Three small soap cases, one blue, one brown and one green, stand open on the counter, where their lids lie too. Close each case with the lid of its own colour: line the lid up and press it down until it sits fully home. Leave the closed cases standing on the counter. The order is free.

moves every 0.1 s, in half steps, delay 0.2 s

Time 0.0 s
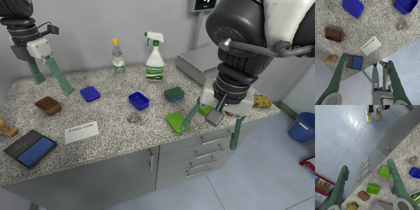C545 R537591307500600500409500541124e558505237 L411587351500600500591500458124e346506319

hold
R500508500e513524511 L500508500
R500526502e526554520 L500526502e501524506
R502544502498500502500e522564518 L502548502498500502500e503544512
R502552500e513556511 L504570504494500501500e508558521
R500550500e510548505 L503580506492500503500e510564527
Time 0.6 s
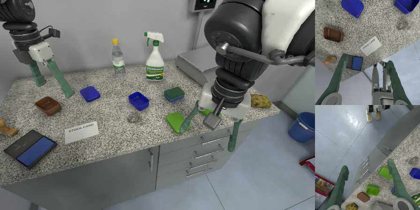C545 R537596307499600499409500541124e562514240 L411593352499600499591500458124e346511321

R498544500e508544503 L502578504494500503500e510562527
R498536500e504538500 L500564502496500502500e506554519
R500520498502500498500e500528496 L500540502e503540508
hold
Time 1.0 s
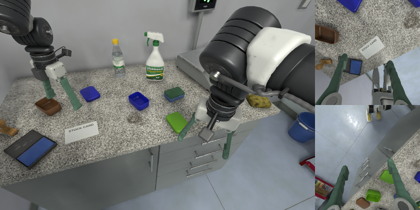C545 R537606307499600499409500541124e564522240 L411608353497600495591500458124e348521325

L500500498500500500500
R500498500
L500504500
hold
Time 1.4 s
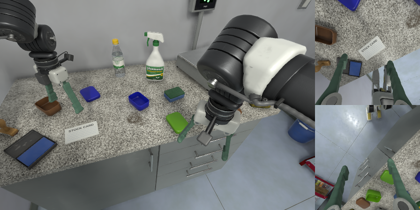C545 R537607307500600500409500541124e564525240 L411611352497600494591500458124e348526326

R502502502500498500478
R505504507502492500500e498498496
R511506513506482501500e499492490
R520508526510466501500e503492484
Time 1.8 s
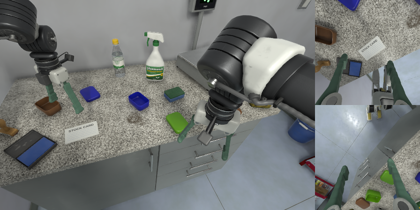C545 R538607308500600501408500539124e564525240 L411611353497600494591500458124e348526326

R531510539514452499500e511500485
R538514548518442498500e525518490
R540514552520436496500
R542516552521434494500
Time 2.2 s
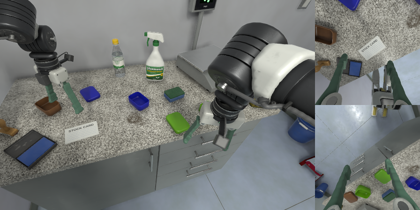C545 R544609315499600510400498506102e566525237 L411611353497600494591500458124e348526326

R542514552523436492500e533530491
R540514552523436488500e539542495
R540514552523436486500e534542497
R542516552522438484500e532542497
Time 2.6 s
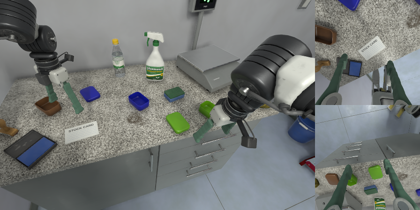C545 R552612326496597524409507459102e573532236 L411611353497600494591500458124e348526326

R542514552524438482500e534548497
R542514552524438480500e531542495
R542514552524438478500
R540512552524440474500
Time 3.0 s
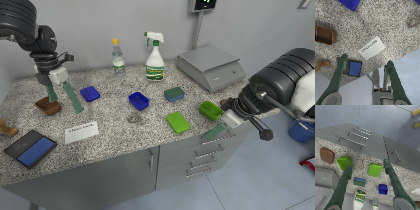C545 R561615336494593536434524428102e578539236 L411611353497600494591500458124e348526326

R540514552525442472500
R540514552525444470500
R542514552527444470500
R542514550527444468500e518536498
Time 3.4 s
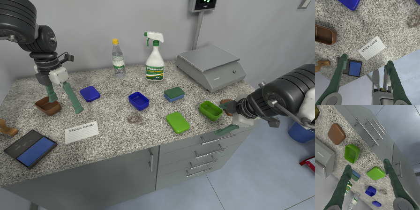C545 R569618347493587548478546414102e581545236 L411611353497600494591500458124e348526326

R542514550525446464500
R542514552527448462500
R540512552527450462500
R540514550528452460500
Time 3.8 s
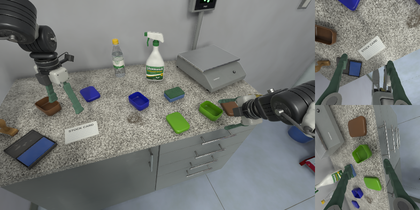C545 R579621359491579560526560425102e584551236 L412611353497600494591500458124e348526326

R540512552528452456500
R540512552528454456500e505536514
R540512552528456454500e502538518
R540514552528458452500e498538526
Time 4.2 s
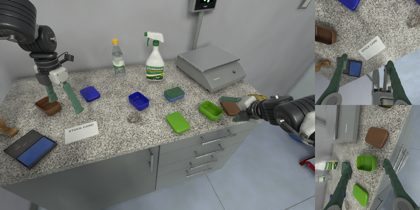C545 R587624370490569571567558454102e585556239 L412611353497600494591500458124e348526326

R540514552528460450500e495544530
R542516552528462450500e493552532
R544522552526464452500e486560541
R541528554524470458500
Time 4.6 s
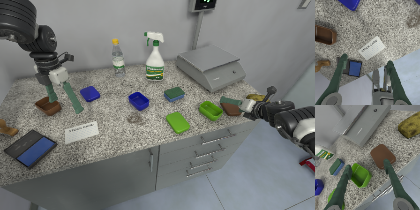C545 R596627381488558580593534489102e584565244 L411611353497600494591500458124e348526326

R540532552521478464500
R529534537514486475500
R518520524509492485500
R509508511
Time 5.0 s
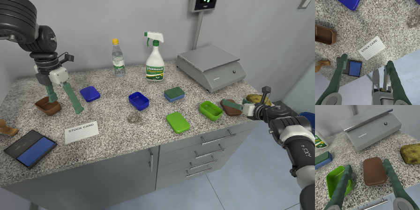C545 R606634392487549586599503514102e578582257 L412611353497600494591500458124e348526326

hold
hold
hold
R500510502
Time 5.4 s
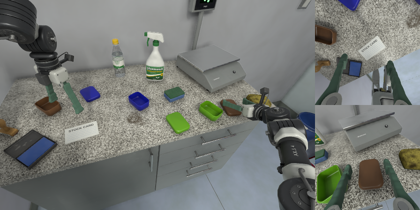C545 R607635393487547587599500515102e576585259 L411611353497600494591500458124e348526326

R500518502
R500530502500502500500
R502534502
R502532502
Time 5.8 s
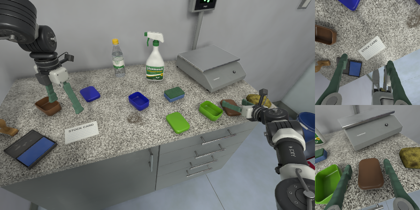C545 R607637394487547587599500515102e575586260 L411611353497600494591500458124e348526326

R504526502
R502518502
R500510502
hold
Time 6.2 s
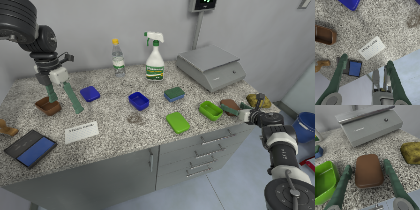C545 R608644394488547587599500514102e574592261 L412611353497600494591500458124e348526326

R500500500
R500500500500502500476
hold
hold
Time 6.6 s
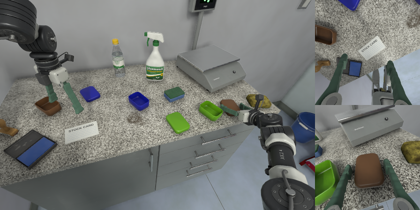C545 R607645394488547587599500513102e573593262 L411611353497600494591500458124e348526326

hold
hold
hold
hold
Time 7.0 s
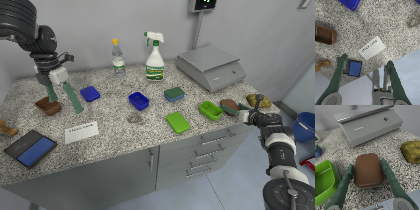C545 R608645394488547587599500513086e573592262 L411611353497600494591500458124e348526326

R500500500500498500490
hold
hold
hold
hold
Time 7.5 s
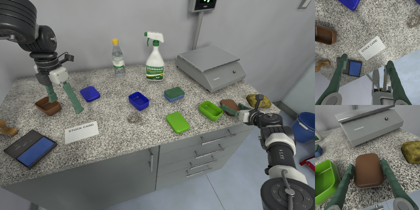C545 R607645394488547587599500514086e573593262 L411611353497600494591500458124e348526326

hold
R498490500
R496474498
R494452497
R490440497500500500500
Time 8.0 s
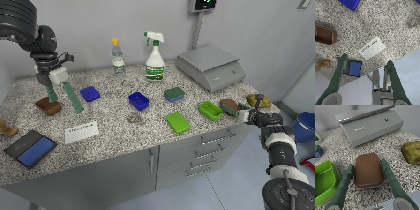C545 R607643394488547587599500514085e573592262 L412611353497600494591500458124e348526326

R492448497
R494466497
R498486500
hold
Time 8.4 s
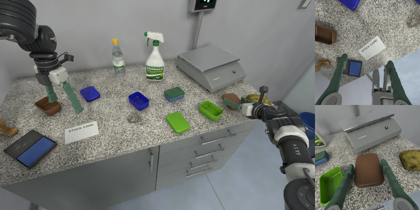C545 R605632394488547587599500514085e577582258 L411611353497600494591500458124e348526326

hold
hold
R488494497
R475490492
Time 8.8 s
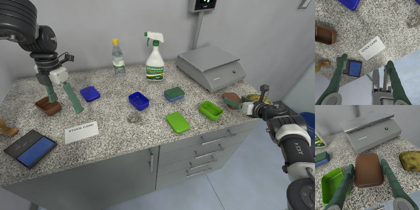C545 R606631394488547587599500514085e577581258 L412611353497600494591500458124e348526326

R451482486500498500500
R426480479500496500500
R406484474500490500500
R394492471500486500500
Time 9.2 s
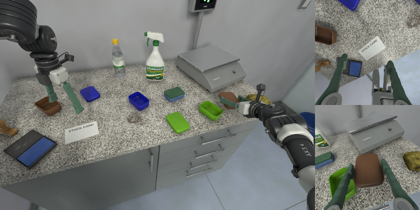C545 R595628391487547588599500514085e581574251 L412611353497600494591500458124e348526326

R390498470500484502500
R390502468498482502500
R390502468500480500500
R390504470500480500500
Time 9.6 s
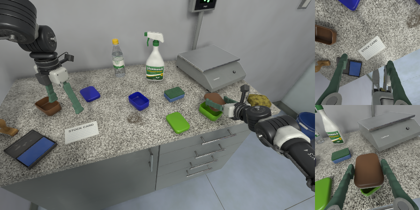C545 R572627385478547586597500525085e585568244 L412611353497600494591500458124e348526326

R390504470500480502500
R390504470500482500500
R388504468500482500500
R388502468500482500500
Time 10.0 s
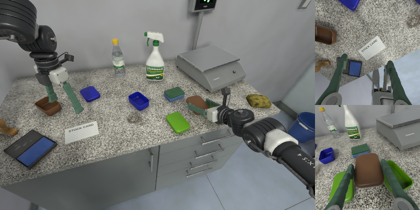C545 R551628379468546582593500536085e586566243 L411611353497600494591500458124e348526326

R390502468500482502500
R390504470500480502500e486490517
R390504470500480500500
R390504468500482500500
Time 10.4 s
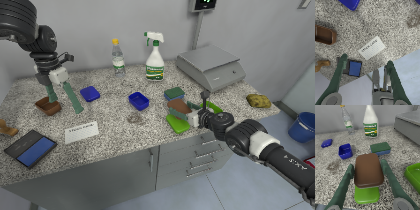C545 R527628372458546578588500548085e585565244 L411611353497600494591500458124e348526326

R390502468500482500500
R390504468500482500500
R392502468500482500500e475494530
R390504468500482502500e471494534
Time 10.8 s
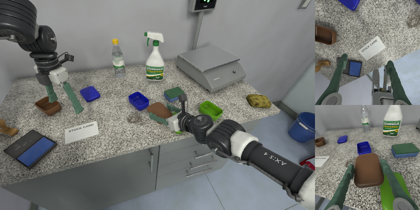C545 R503629366447546571580499560085e581564249 L411611353497600494591500458124e348526326

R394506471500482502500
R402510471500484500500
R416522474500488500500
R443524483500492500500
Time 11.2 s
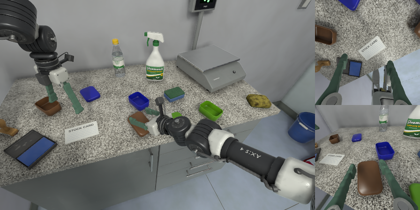C545 R478630359438546563571500570076e573563258 L411611353497600494591500458124e348526326

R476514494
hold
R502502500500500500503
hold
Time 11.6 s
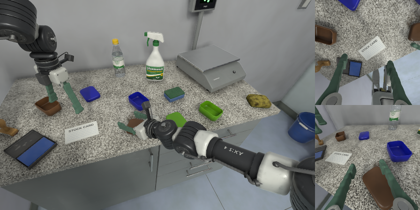C545 R470634357436546561569500573076e571566261 L411611353497600494591500458124e348526326

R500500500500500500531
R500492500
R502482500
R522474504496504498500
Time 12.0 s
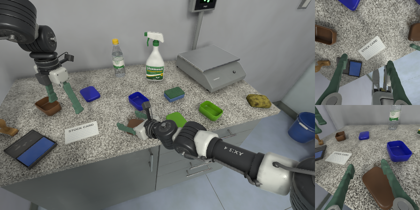C545 R470634357436546561569500573093e571566261 L411611353497600494591500458124e348526326

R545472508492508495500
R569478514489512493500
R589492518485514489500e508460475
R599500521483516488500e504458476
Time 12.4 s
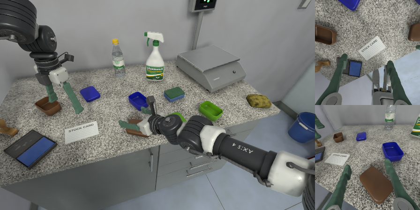C545 R479628358440551562572501569107e573560257 L411611353497600494591500458124e348526326

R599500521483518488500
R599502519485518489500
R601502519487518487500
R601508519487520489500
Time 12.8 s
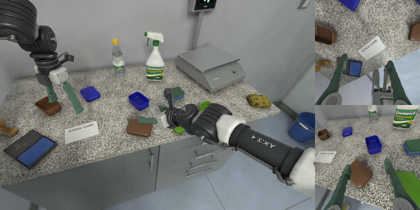C545 R498628362451561562580503560107e573554254 L411611353497600494591500458124e348526326

R597512519489518489500
R585522516493514491500e500496498
R569528514495510493500e506510499
R547526510e510526503
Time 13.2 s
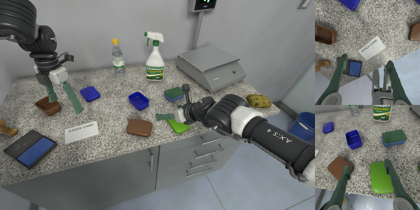C545 R521631366465571562587501548107e574551251 L412611353497600494591500458124e348526326

R528520506e512526499
R512508503
R504502500
hold
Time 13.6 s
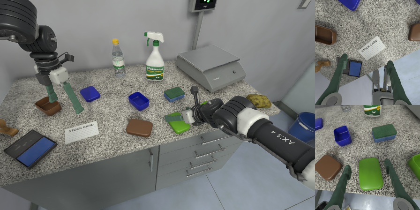C545 R528635367467572561588500547107e576555251 L412611353497600494591500458124e348527326

hold
R500510500
R500520500
R500532500
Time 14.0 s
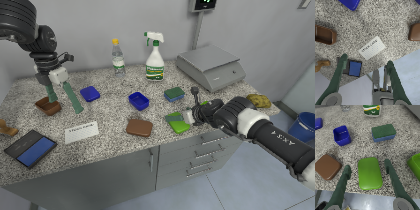C545 R528635367468572562588500547107e576555251 L411611353497600494591500458124e348526326

R500538500500502500500
R500536500
R500526500
R500518500
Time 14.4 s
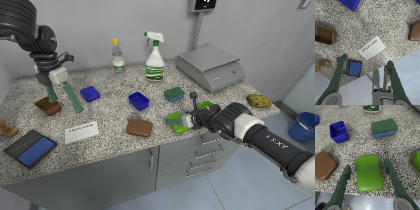C545 R528642367468572562589500546107e577559252 L411611353497600494591500458124e348526326

R500510500
R500506500
R500502500
hold
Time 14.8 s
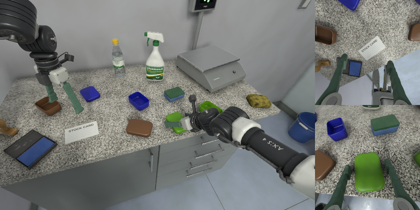C545 R528646368468572562589500546107e577561253 L411611353497600494591500458124e348526326

R500500500500500500472
hold
hold
hold
hold
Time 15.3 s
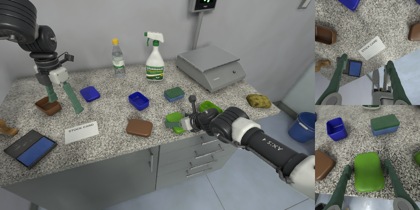C545 R528646368468572562589500546096e577561253 L411611353497600494591500458124e348526326

hold
hold
hold
R502490500500500500490
R504476500
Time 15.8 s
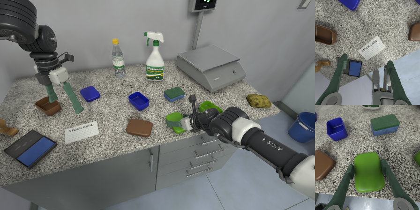C545 R528646368468572562589500546085e577561253 L411611353497600494591500458124e348526326

R508454499
R518436498
R542430498498496500500
R562438498500492500500e506468474
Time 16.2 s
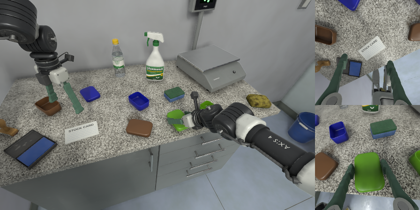C545 R530639367468572562589500546085e577559251 L412611353497600494591500458124e348526326

R575464497500492500500e512486475
R573486496500492500500e514502481
R554498497
R534498499500498500500
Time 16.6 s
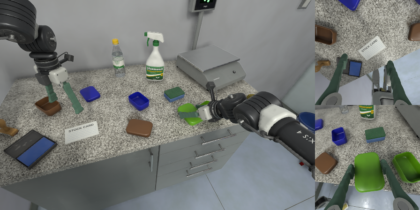C545 R545628366464572560586500551085e580554245 L411611353497600494591500458124e348527326

R514500499
hold
hold
hold
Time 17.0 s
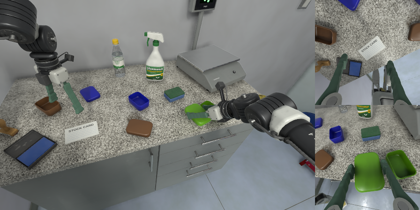C545 R549628366464572559586500552085e581554244 L412611353497600494591500458124e348527326

R509502507502498498500
R521500518506496497500
R541500534510492497500
R558502545512490495500
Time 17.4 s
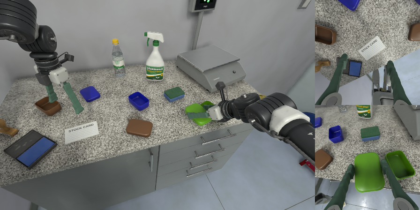C545 R551628368464571560585498553085e581555245 L411611353497600494591500458124e348527326

R568504552514490495500
R566504552516490495500
R560506545514492495500
R549512538512494495500
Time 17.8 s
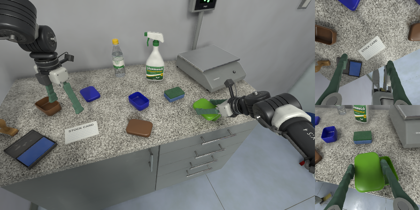C545 R563628377461567563580491559085e579560250 L412611353497600494591500458124e348527326

R532520525510496497500
R517526514508498497500
R509522507506500499500
R504516502
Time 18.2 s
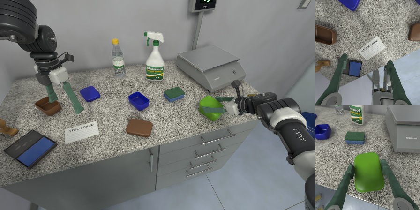C545 R572632384460563567577483562085e576570257 L412611353497600494591500458124e348527326

R504506502
R505500507
R501500508
R495502510
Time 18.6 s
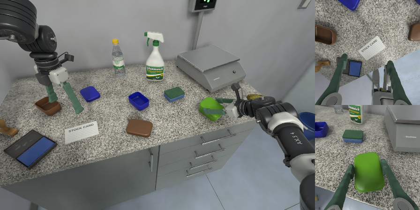C545 R573634384460562568577483561085e576572257 L412611353497600494591500458124e348527326

R495504508492500501500
R499504506484500505500
R501504506480502504500
R501506506480502504500
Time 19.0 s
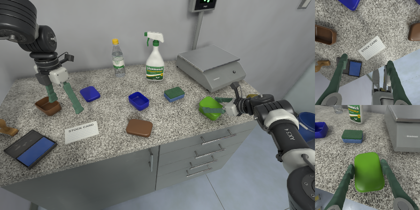C545 R573635386459565564577488562085e571574263 L412611353497600494591500458124e348527326

R501508506484500505500
R500508502486500505500e435558550
R498506502e461548531
R498506500496500500500e487534513
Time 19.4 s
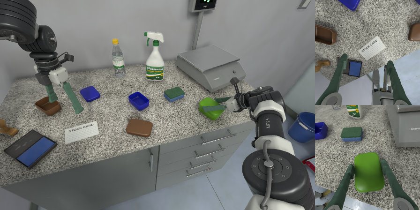C545 R573636387456571555578499563085e558582274 L411611353497600494591500458124e348527326

R500506498e500520504
Re502506502
hold
hold
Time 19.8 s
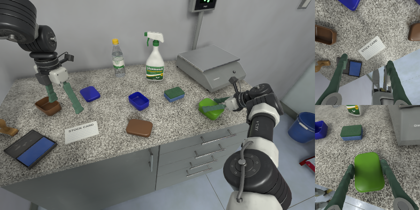C545 R573637387457573553578500563085e556586276 L411611353497600494591500458124e348526326

R500514500e493524507
R500524500e483538513
R500530500e500520504
R498528498e519492492
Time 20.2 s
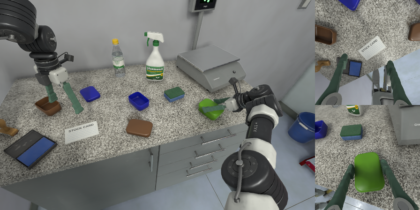C545 R573639387457572554578500563085e554590277 L411611353497600494591500458124e348526327

R500536498e517496493
R500542500
R498544500
R500546500e498530504
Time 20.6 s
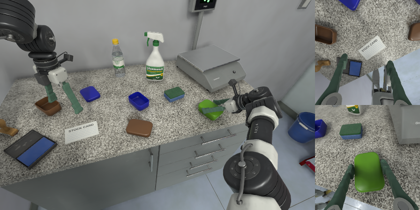C545 R573639387457572555578498563085e556588275 L411611352497600494591500458124e348526327

hold
hold
R498544500
hold
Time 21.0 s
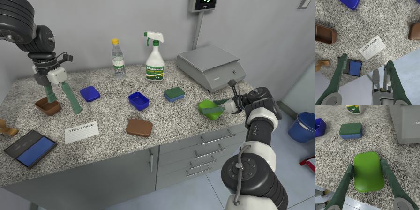C545 R573640387457572554578498563085e556590276 L411611352498600494591500458124e348526327

hold
R498548500
R498550500
R498550500496500504500
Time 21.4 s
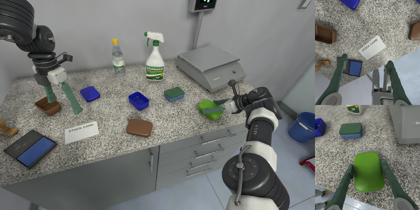C545 R573640387457572554578498563085e556589275 L411611352498600494591500458124e348526327

hold
hold
R498548500
hold
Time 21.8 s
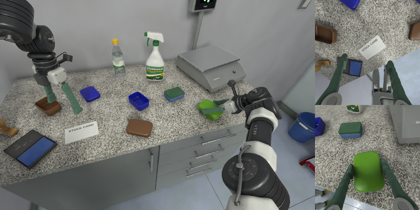C545 R573640387458573554578498563085e556589275 L411611352498600494591500458124e348526327

hold
R498524500e515486489
R498506500497500506511e521468488
R498502500
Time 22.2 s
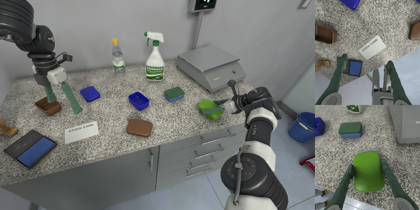C545 R573640387458573554578498563085e557588275 L411611352498600494591500458124e348526327

R496502500
hold
hold
R500498498
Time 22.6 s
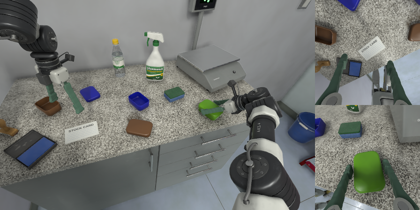C545 R573641387457573553578500563097e558585274 L412611353497600494591500458124e348526326

hold
hold
hold
R498486498 L508504499500506500483
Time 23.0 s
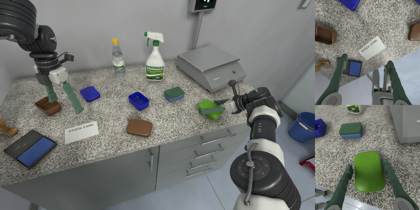C545 R573640387456572553578501563097e558585274 L412611353497600494591500458124e348526326

R500470498 L522508500500514498500
R501446494 L544514502500526498500
R499432486 L562518503500534498500
R499432470 L566520504502536498500
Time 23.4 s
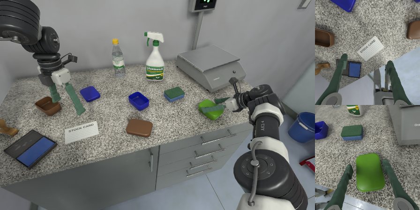C545 R573636386456572553578501563097e559582273 L415612353498600494588499452121e350527327

R494450457 L560518503502536496500e548498506
R492454453e537434447 L554518501500534496500
R491456445e539446441 L560518501500536496500
R486454427e551442420 L574524505502544496500
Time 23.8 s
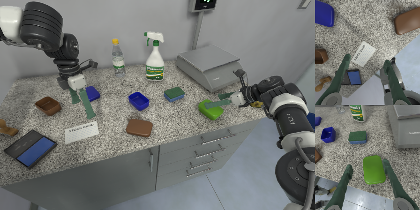C545 R572623380457572554578500562097e567564264 L428616353498600495571498430107e362526330

R487454417e550448414 L586526506502550496500
R487458417e545464418 L592528502502554496500
R488462427e536478429 L596530502502556496500
R490472449e524490452 L598530507502556496500
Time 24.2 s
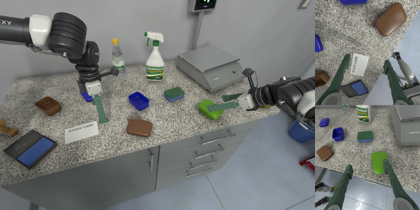C545 R569613365457572554578500562097e578552248 L445621354498600496544497410107e376527331

R495486471e512498477 L596532506502556496500
R499494490 L596534508504552496500e587534498
R500502498 L590540506504544498500
L576542505502532498500
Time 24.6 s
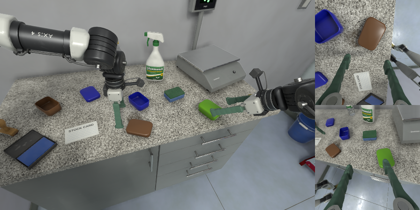C545 R567607355457572554578500563097e584549235 L466628355499600498503498400107e397530329

L560538503502522498500
L538528501502512498500
L522516500
L508508501
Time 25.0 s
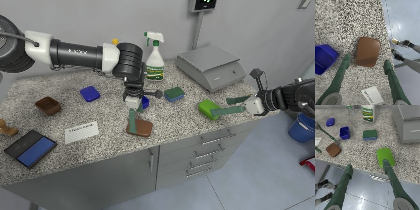C545 R568608355456572554578501563097e584549236 L481636355499600499481499402107e414538327

hold
hold
L500508500
L500518500
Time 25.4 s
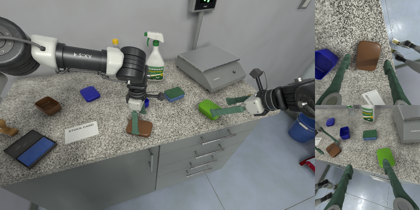C545 R567608355456572553578501563097e584549236 L483637355500600500480500402107e416540327

L500530500
L500536500
L500534500500500498500
L500526500
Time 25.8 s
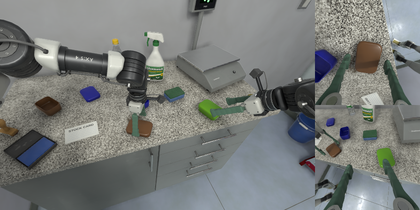C545 R567608355456572553578501563097e584549236 L483642355500600500480500402107e416542328

L498518500
L498512500
L500504500
hold
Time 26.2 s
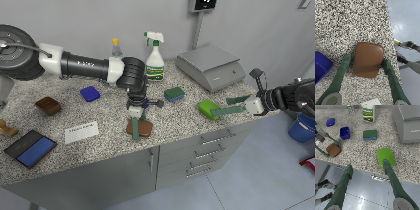C545 R567608355456572553578501563097e584549236 L483647355500600500480500402107e416546330

L500500500500500500471
L500500500
hold
hold
hold
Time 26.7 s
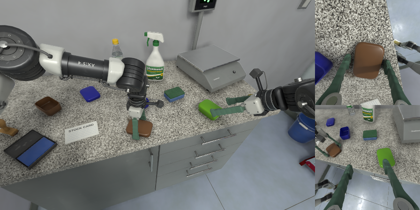C545 R567608355456572553578501563097e584549236 L483648355500600500480500402101e415546331

hold
hold
hold
L498488502500500500492
L496472502
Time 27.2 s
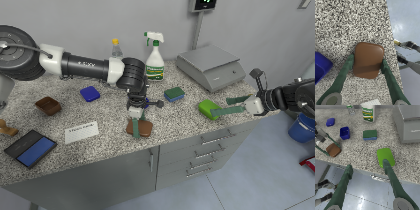C545 R567608355456572553578501563097e584549236 L483648355500600500480500402084e415546331

L490448503e491464485
L477432506500502500500
L452430516500504500500
L427444526498506500500
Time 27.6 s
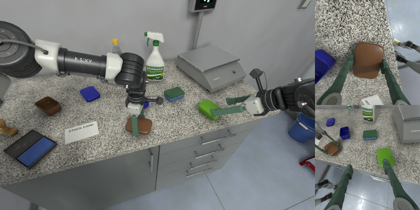C545 R567608355456572553578501563097e584549236 L482642356500600500480500402084e414542329

L407470532498506500500e417484525
L398492535500508502500
L396502537500508502500
L398500535500508502500
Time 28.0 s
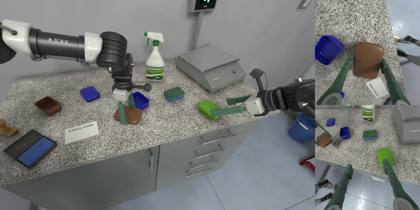C545 R568608355456572554578501563097e584549236 L468630361501600500476500403084e400534331

L397500535500508500500
L397500535500508500500
L397500535500508500500e417510509
R500500500 L397500535500508502500e423510503
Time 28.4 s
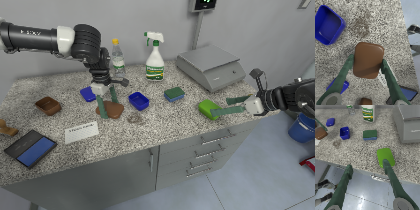C545 R568608355456572554578501563097e584549236 L442630370501600500470500405084e376534336

L398500535500508502500e428506498
L398500535500508502500e432502492
L398500535500508500500e437502490
L396500537500508500500
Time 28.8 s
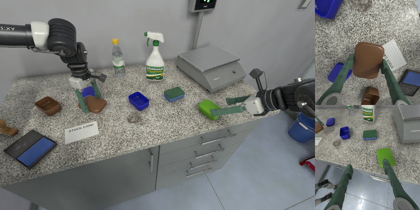C545 R567608355456572553578501563097e584549236 L423630377501600500464500407084e363535336

L396500537500508500500e438518495
L398502535500508502500e442522495
L409500532500508502500e455514492
L421498527502506502500e467506491
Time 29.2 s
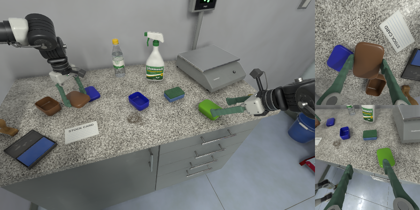C545 R568608355456572554578501563097e584549236 L400630385502600499459500409084e348538334

L444500519502504502500e479502492
L467500511
L485500507
hold
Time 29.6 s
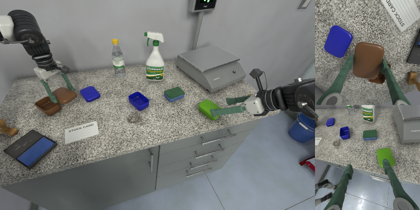C545 R567608355456572553578501563097e584550236 L383630391502600499454500411084e340540333

L500500500
hold
L498500498
L490500495498502502500
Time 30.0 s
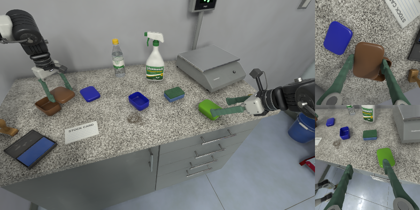C545 R567608355456572553578501563097e584550236 L381630391501600500454500411084e340540333

L477500490495504506500
L457500482493504513500
L442502477490506517500
L438508474490506517500
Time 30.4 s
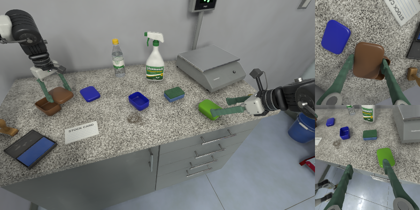C545 R568608355456572553578501563097e584550236 L378630390498600498453497412084e340539332

L446514477492506517500
L463522485495504514500
L481526492495502510500
L492524497
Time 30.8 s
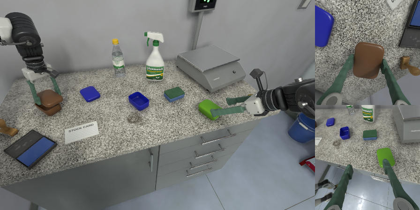C545 R567608355456572554578501563097e584550236 L366632385486599492450486415084e340539332

L498516500500500502500
L496508496
L495502492
L492498495
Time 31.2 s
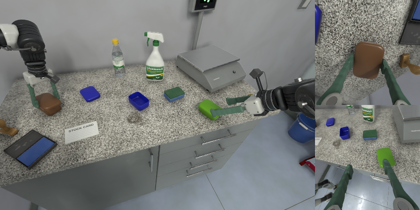C545 R568608355456572553578501563097e584550236 L364637384482598491450483415084e340541333

L490500503e498494496
L492502505503500492500
L498502502507500485500
L498504498510500481500e428524476
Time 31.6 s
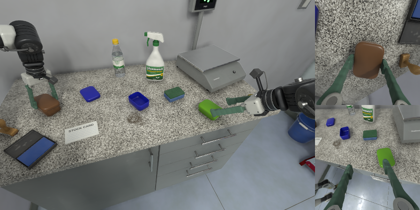C545 R567608355456572554578501563097e584549236 L362637384483598491450483415084e339541333

L496504498508500481500e430536480
L496506500506500482500
L498506500505500486500e451532484
L500506500505500490500
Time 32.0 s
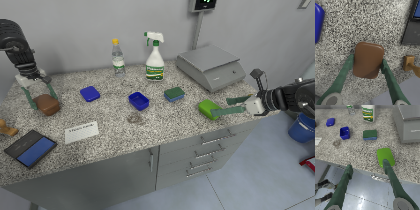C545 R567608354456572554578501563097e584549236 L362638384495600496448494415084e326545329

L500508500e480522496
L500506500
hold
hold
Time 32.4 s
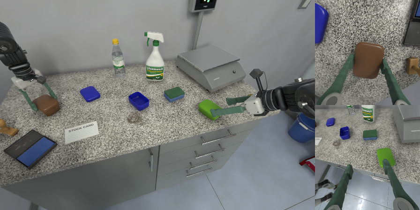C545 R567608354456572554578501563097e584549236 L362639384503600500448501414084e318551326

L500512500
L500520500
L500524500
L500524500
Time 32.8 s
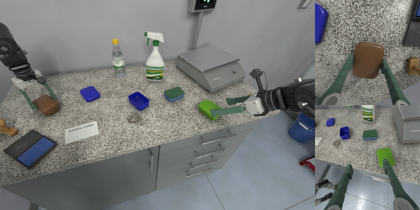C545 R568608355456572553578501563097e584549236 L362640384502600500448501414084e318551327

L500526500
L500530500
L500532500
L498532500
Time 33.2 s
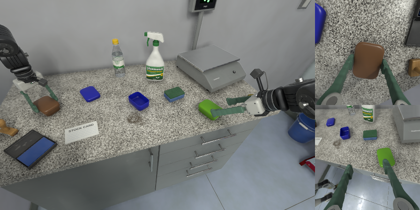C545 R568607354456572554578500563097e584549236 L362641384502600500448501414084e318552327

hold
hold
hold
L498530502
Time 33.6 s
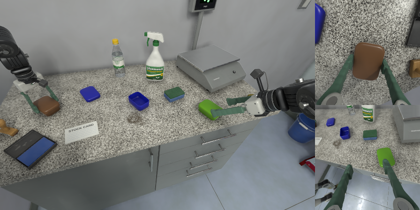C545 R568608354456572554578500563097e584550236 L362642384503600500448502415084e318553327

L498534502
L498538502e493524505
L498538502e493528507
hold
hold
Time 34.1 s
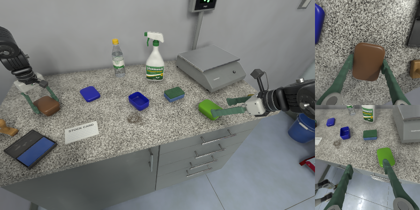C545 R568607354456572554578500563097e584549236 L362643384503600501448502415085e317555328

hold
L496536502
L496540502
L496544502
L496546502
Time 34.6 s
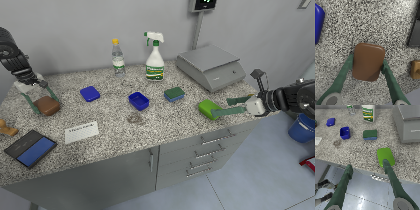C545 R568607354456572554578500563097e584549236 L362644384503600501448502415085e317556327

L496548502
L496548502
L496546502
hold
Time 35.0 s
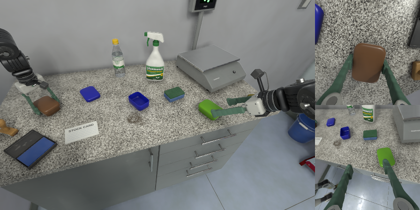C545 R568607354456572554578500563097e584549236 L362645384503600501448503415087e317556328

hold
L496522502
L496506502496500502510
L496502502496500502508
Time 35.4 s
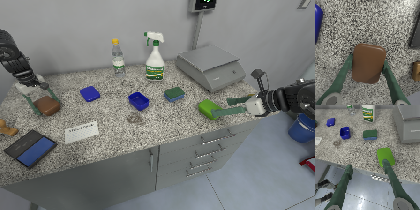C545 R568607354456572554578500563097e584549236 L362645384503600501448503415087e317557328

hold
hold
hold
hold
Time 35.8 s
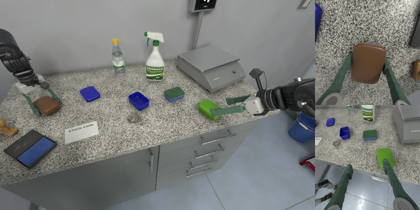C545 R567608355456572553578501563097e584549236 L361646384503600500448501415095e317556328

hold
hold
hold
L500488498
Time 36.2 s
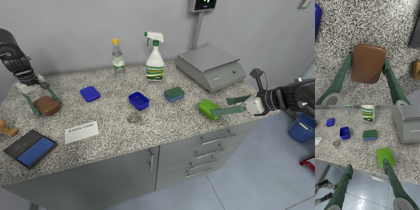C545 R567608355456572553578501563097e584549236 L362646384502600500448501415095e317556328

L500474500500500500529
L504450502500504498500e509466491
L508434505502510498500e517446487
L523438516506530497500e523452494
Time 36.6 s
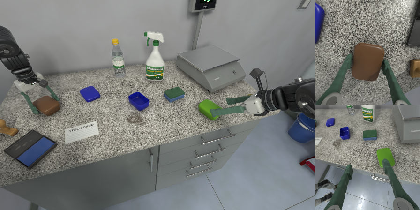C545 R567608355456572553578501563097e584549236 L362640384503600500447501415095e318553327

L538456525508552495500
L545478534510562495500
L547494536513564493500e515506513
L547502534515564493500e509514513
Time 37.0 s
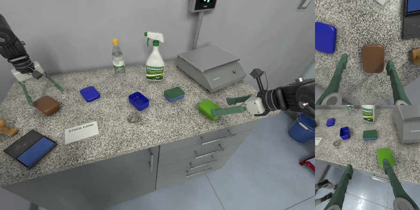C545 R568608354456572554578500563097e584549236 L368630388506600503426507433124e321546326

L545502534516564495500e507516513
L545498532518564498500e509514513
L545500532518562498500e509512511
L547502534520562498500e509516513
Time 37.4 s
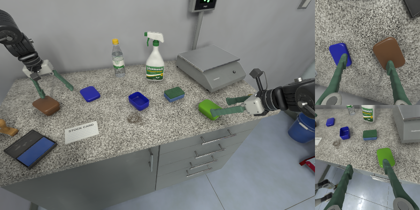C545 R567607355456572554578500563097e584549236 L379630396514599510403515482124e326548330

L547500536522562500500e509516513
L545498534522562500500
L545500532522562502500e513512513
L549502534524562502500
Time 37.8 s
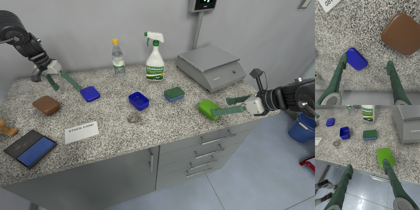C545 R568608355456572553578501563097e584549236 L388630403519597516404515524124e328550332

L553508539524558502500e517516516
L555522539522548504500e526524522
L553532539518536504500
L540528530510522501500
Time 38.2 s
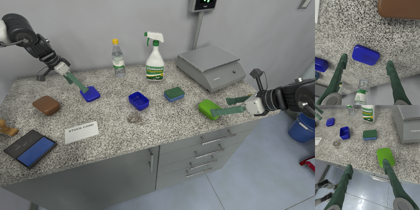C545 R568608355456572554578500563097e584549236 L400632411527594523427504568124e334554337

L524518518504510498500
L511508507
L502504500502500500500
hold
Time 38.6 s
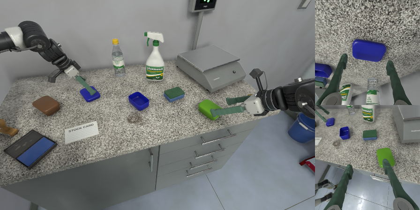C545 R568608355456572553578501563097e584549236 L407636416529593524435501576124e339557340

hold
L500510500
L500522500
L498532502
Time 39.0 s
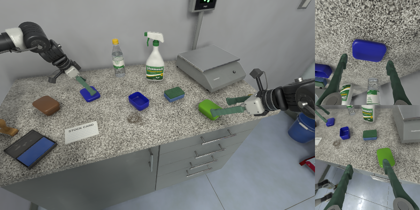C545 R568608355456572553578501563097e584549236 L407637416528593525434500576124e338557340

L498536502
L498534500
L500524500
L500516500
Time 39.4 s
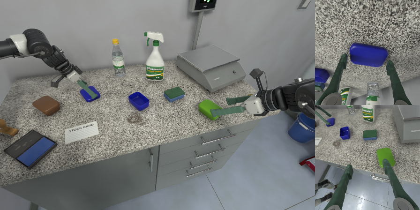C545 R567608355456572553578501563097e584549236 L406643416528593524434500575124e338560341

L500510500
hold
hold
L502500500500500500485
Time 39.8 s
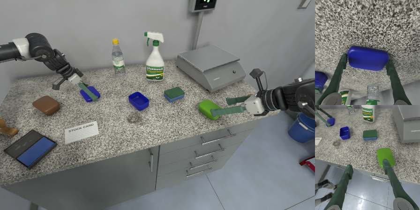C545 R568608355456572553578501563097e584549236 L406647416528593525434500575124e337562341

hold
hold
hold
hold
hold
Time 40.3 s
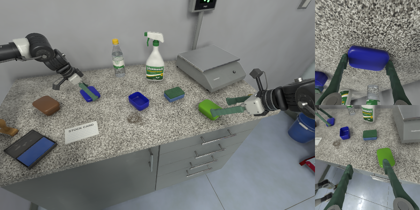C545 R568608355456572553578501563097e584549236 L407647416528593525434500575120e338562341

hold
hold
L502488498
L504472498
L512446497
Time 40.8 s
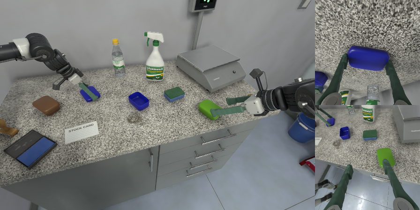C545 R568608355456572553578501563097e584549236 L407646416528593525434500575120e338561341

L525428494
L553430489
L582446481
L600472479e567472510
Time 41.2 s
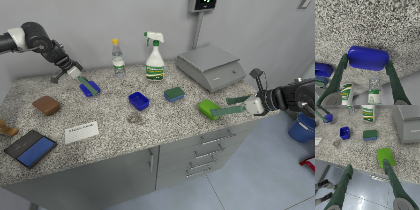C545 R567608355456572553578501563097e584549236 L411634415529593525434500575120e339557340

L608492477
L608500477500498500500
L608500477
L598500479
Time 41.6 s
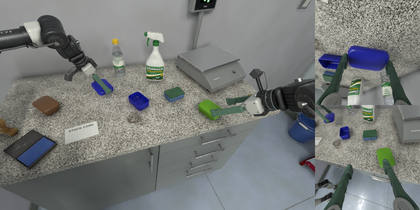C545 R568608355456572553578501563097e584550236 L435629409528593525434500575120e358551343

L588500480
L562500485
L537500491500498498500
L516500497
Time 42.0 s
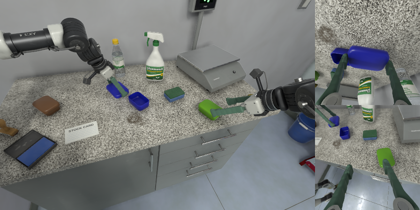C545 R568608355456572553578501563097e584550236 L453629405528593525434500575120e370551344

L504500500
hold
hold
L508500499500500498500
L520500496501500494500
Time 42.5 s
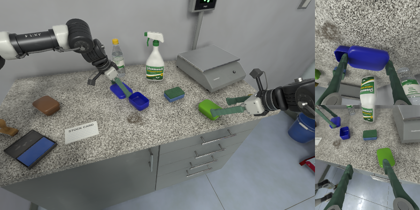C545 R568608355456572553578501563097e584550236 L456629405528593525433500574120e373551344

L541502490503500490500
L557502487503500486500e506506503
L566502484503500484500
L564504484504500482500
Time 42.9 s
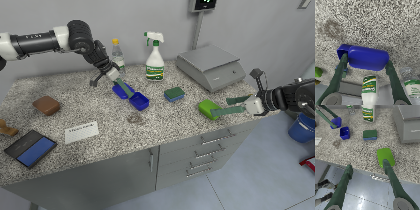C545 R567608355456572553578501563097e584550236 L461629404532591526433503574120e374552345

L554512485501500484500
L541516490501500486500
L527522494501500490500
L514524497501500494500
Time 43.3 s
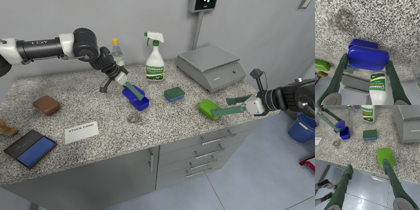C545 R568608355456572553578501563097e584549236 L475631400543586528433509574120e375557346

L504518500500500496500
L502512500
L504504504
L508502505
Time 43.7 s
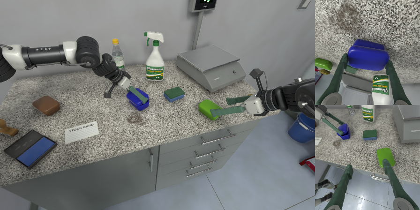C545 R568608355456572553578501563097e584549236 L478635399546584528434512574120e375560347

L508500501
L508500495500500502500
L507502495499500510500
L504504498498500518500
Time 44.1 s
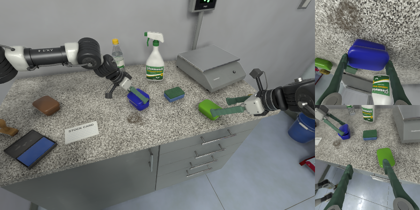C545 R568608355456572553578501563097e584549236 L479636400546584528434512574119e376560347

L504504500498500520500
L504504500498500520500
L504506500498500518500
L502506500499500516500
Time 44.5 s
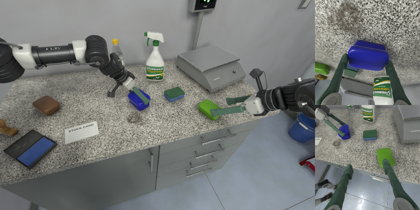C545 R568608355456572553578501563097e584549236 L480636399536589527433505574119e388557345

L500508500499500510500
L500508500499500506500
hold
hold
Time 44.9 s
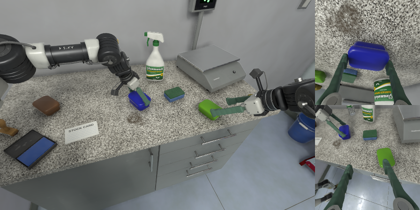C545 R568608355456572553578501563097e584549236 L480638399527593526433499574119e396556343

hold
L502512500
L502522500
L502528500
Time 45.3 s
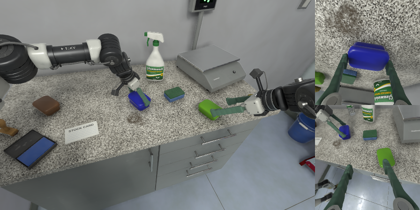C545 R567608355456572553578501563097e584549236 L480638399526593526433498574119e397556343

L502528500
L502530500
L502536500
L502538500
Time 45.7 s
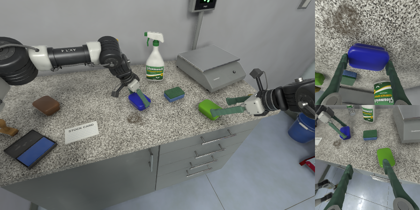C545 R567607354456572554578500563097e584549236 L480640399528593525433500574120e396558343

L500540500
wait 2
L500522500
L500506500500500502510
L502502500
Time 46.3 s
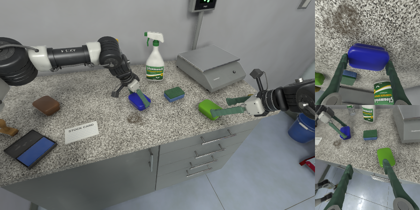C545 R567607354456572554578500563097e584550236 L480640399528593525433500574120e396558343

hold
hold
hold
hold
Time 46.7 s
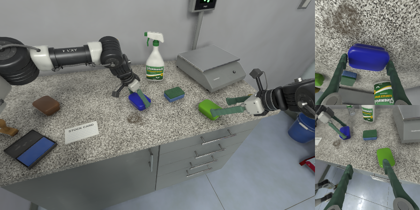C545 R567608355456572553578501563097e584549236 L481640399527593525433499574124e397558343

L500500502
hold
hold
L500490500
L500480500
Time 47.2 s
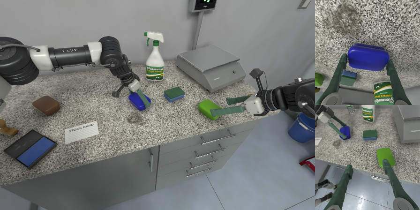C545 R567608355456572553578501563097e584549236 L481640399527593525433499574124e397558343

L498462498
L495444493
L489426485
L486420477
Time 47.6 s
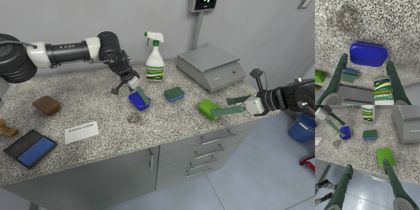C545 R568608355456572553578501563097e584549236 L480634399527593525433499574124e397555343

L482428474e479452484
L480444476e477458486
L485462483
L493476487
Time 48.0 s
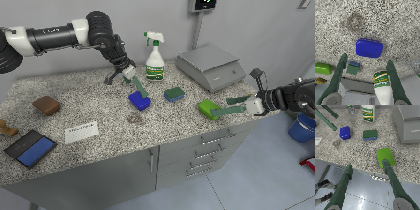C545 R568608355456572553578501563097e584549236 L477618394527593526433499574124e393546340

L497492494
hold
hold
hold
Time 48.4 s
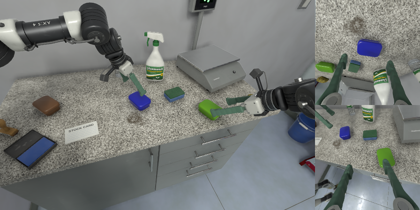C545 R568608355456572553578501563097e584549236 L475614392527593525433499574124e390542338

hold
hold
hold
hold
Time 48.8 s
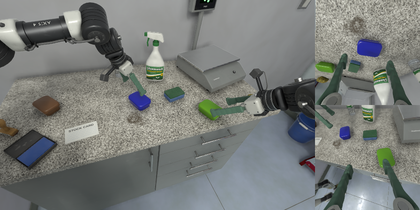C545 R567608355456572553578501563097e584549236 L475614392527593525433499574124e390542338

hold
hold
hold
hold
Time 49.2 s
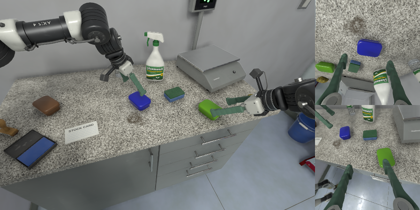C545 R567608355456572553578501563097e584549236 L475614392527593525433499574124e390542338

done
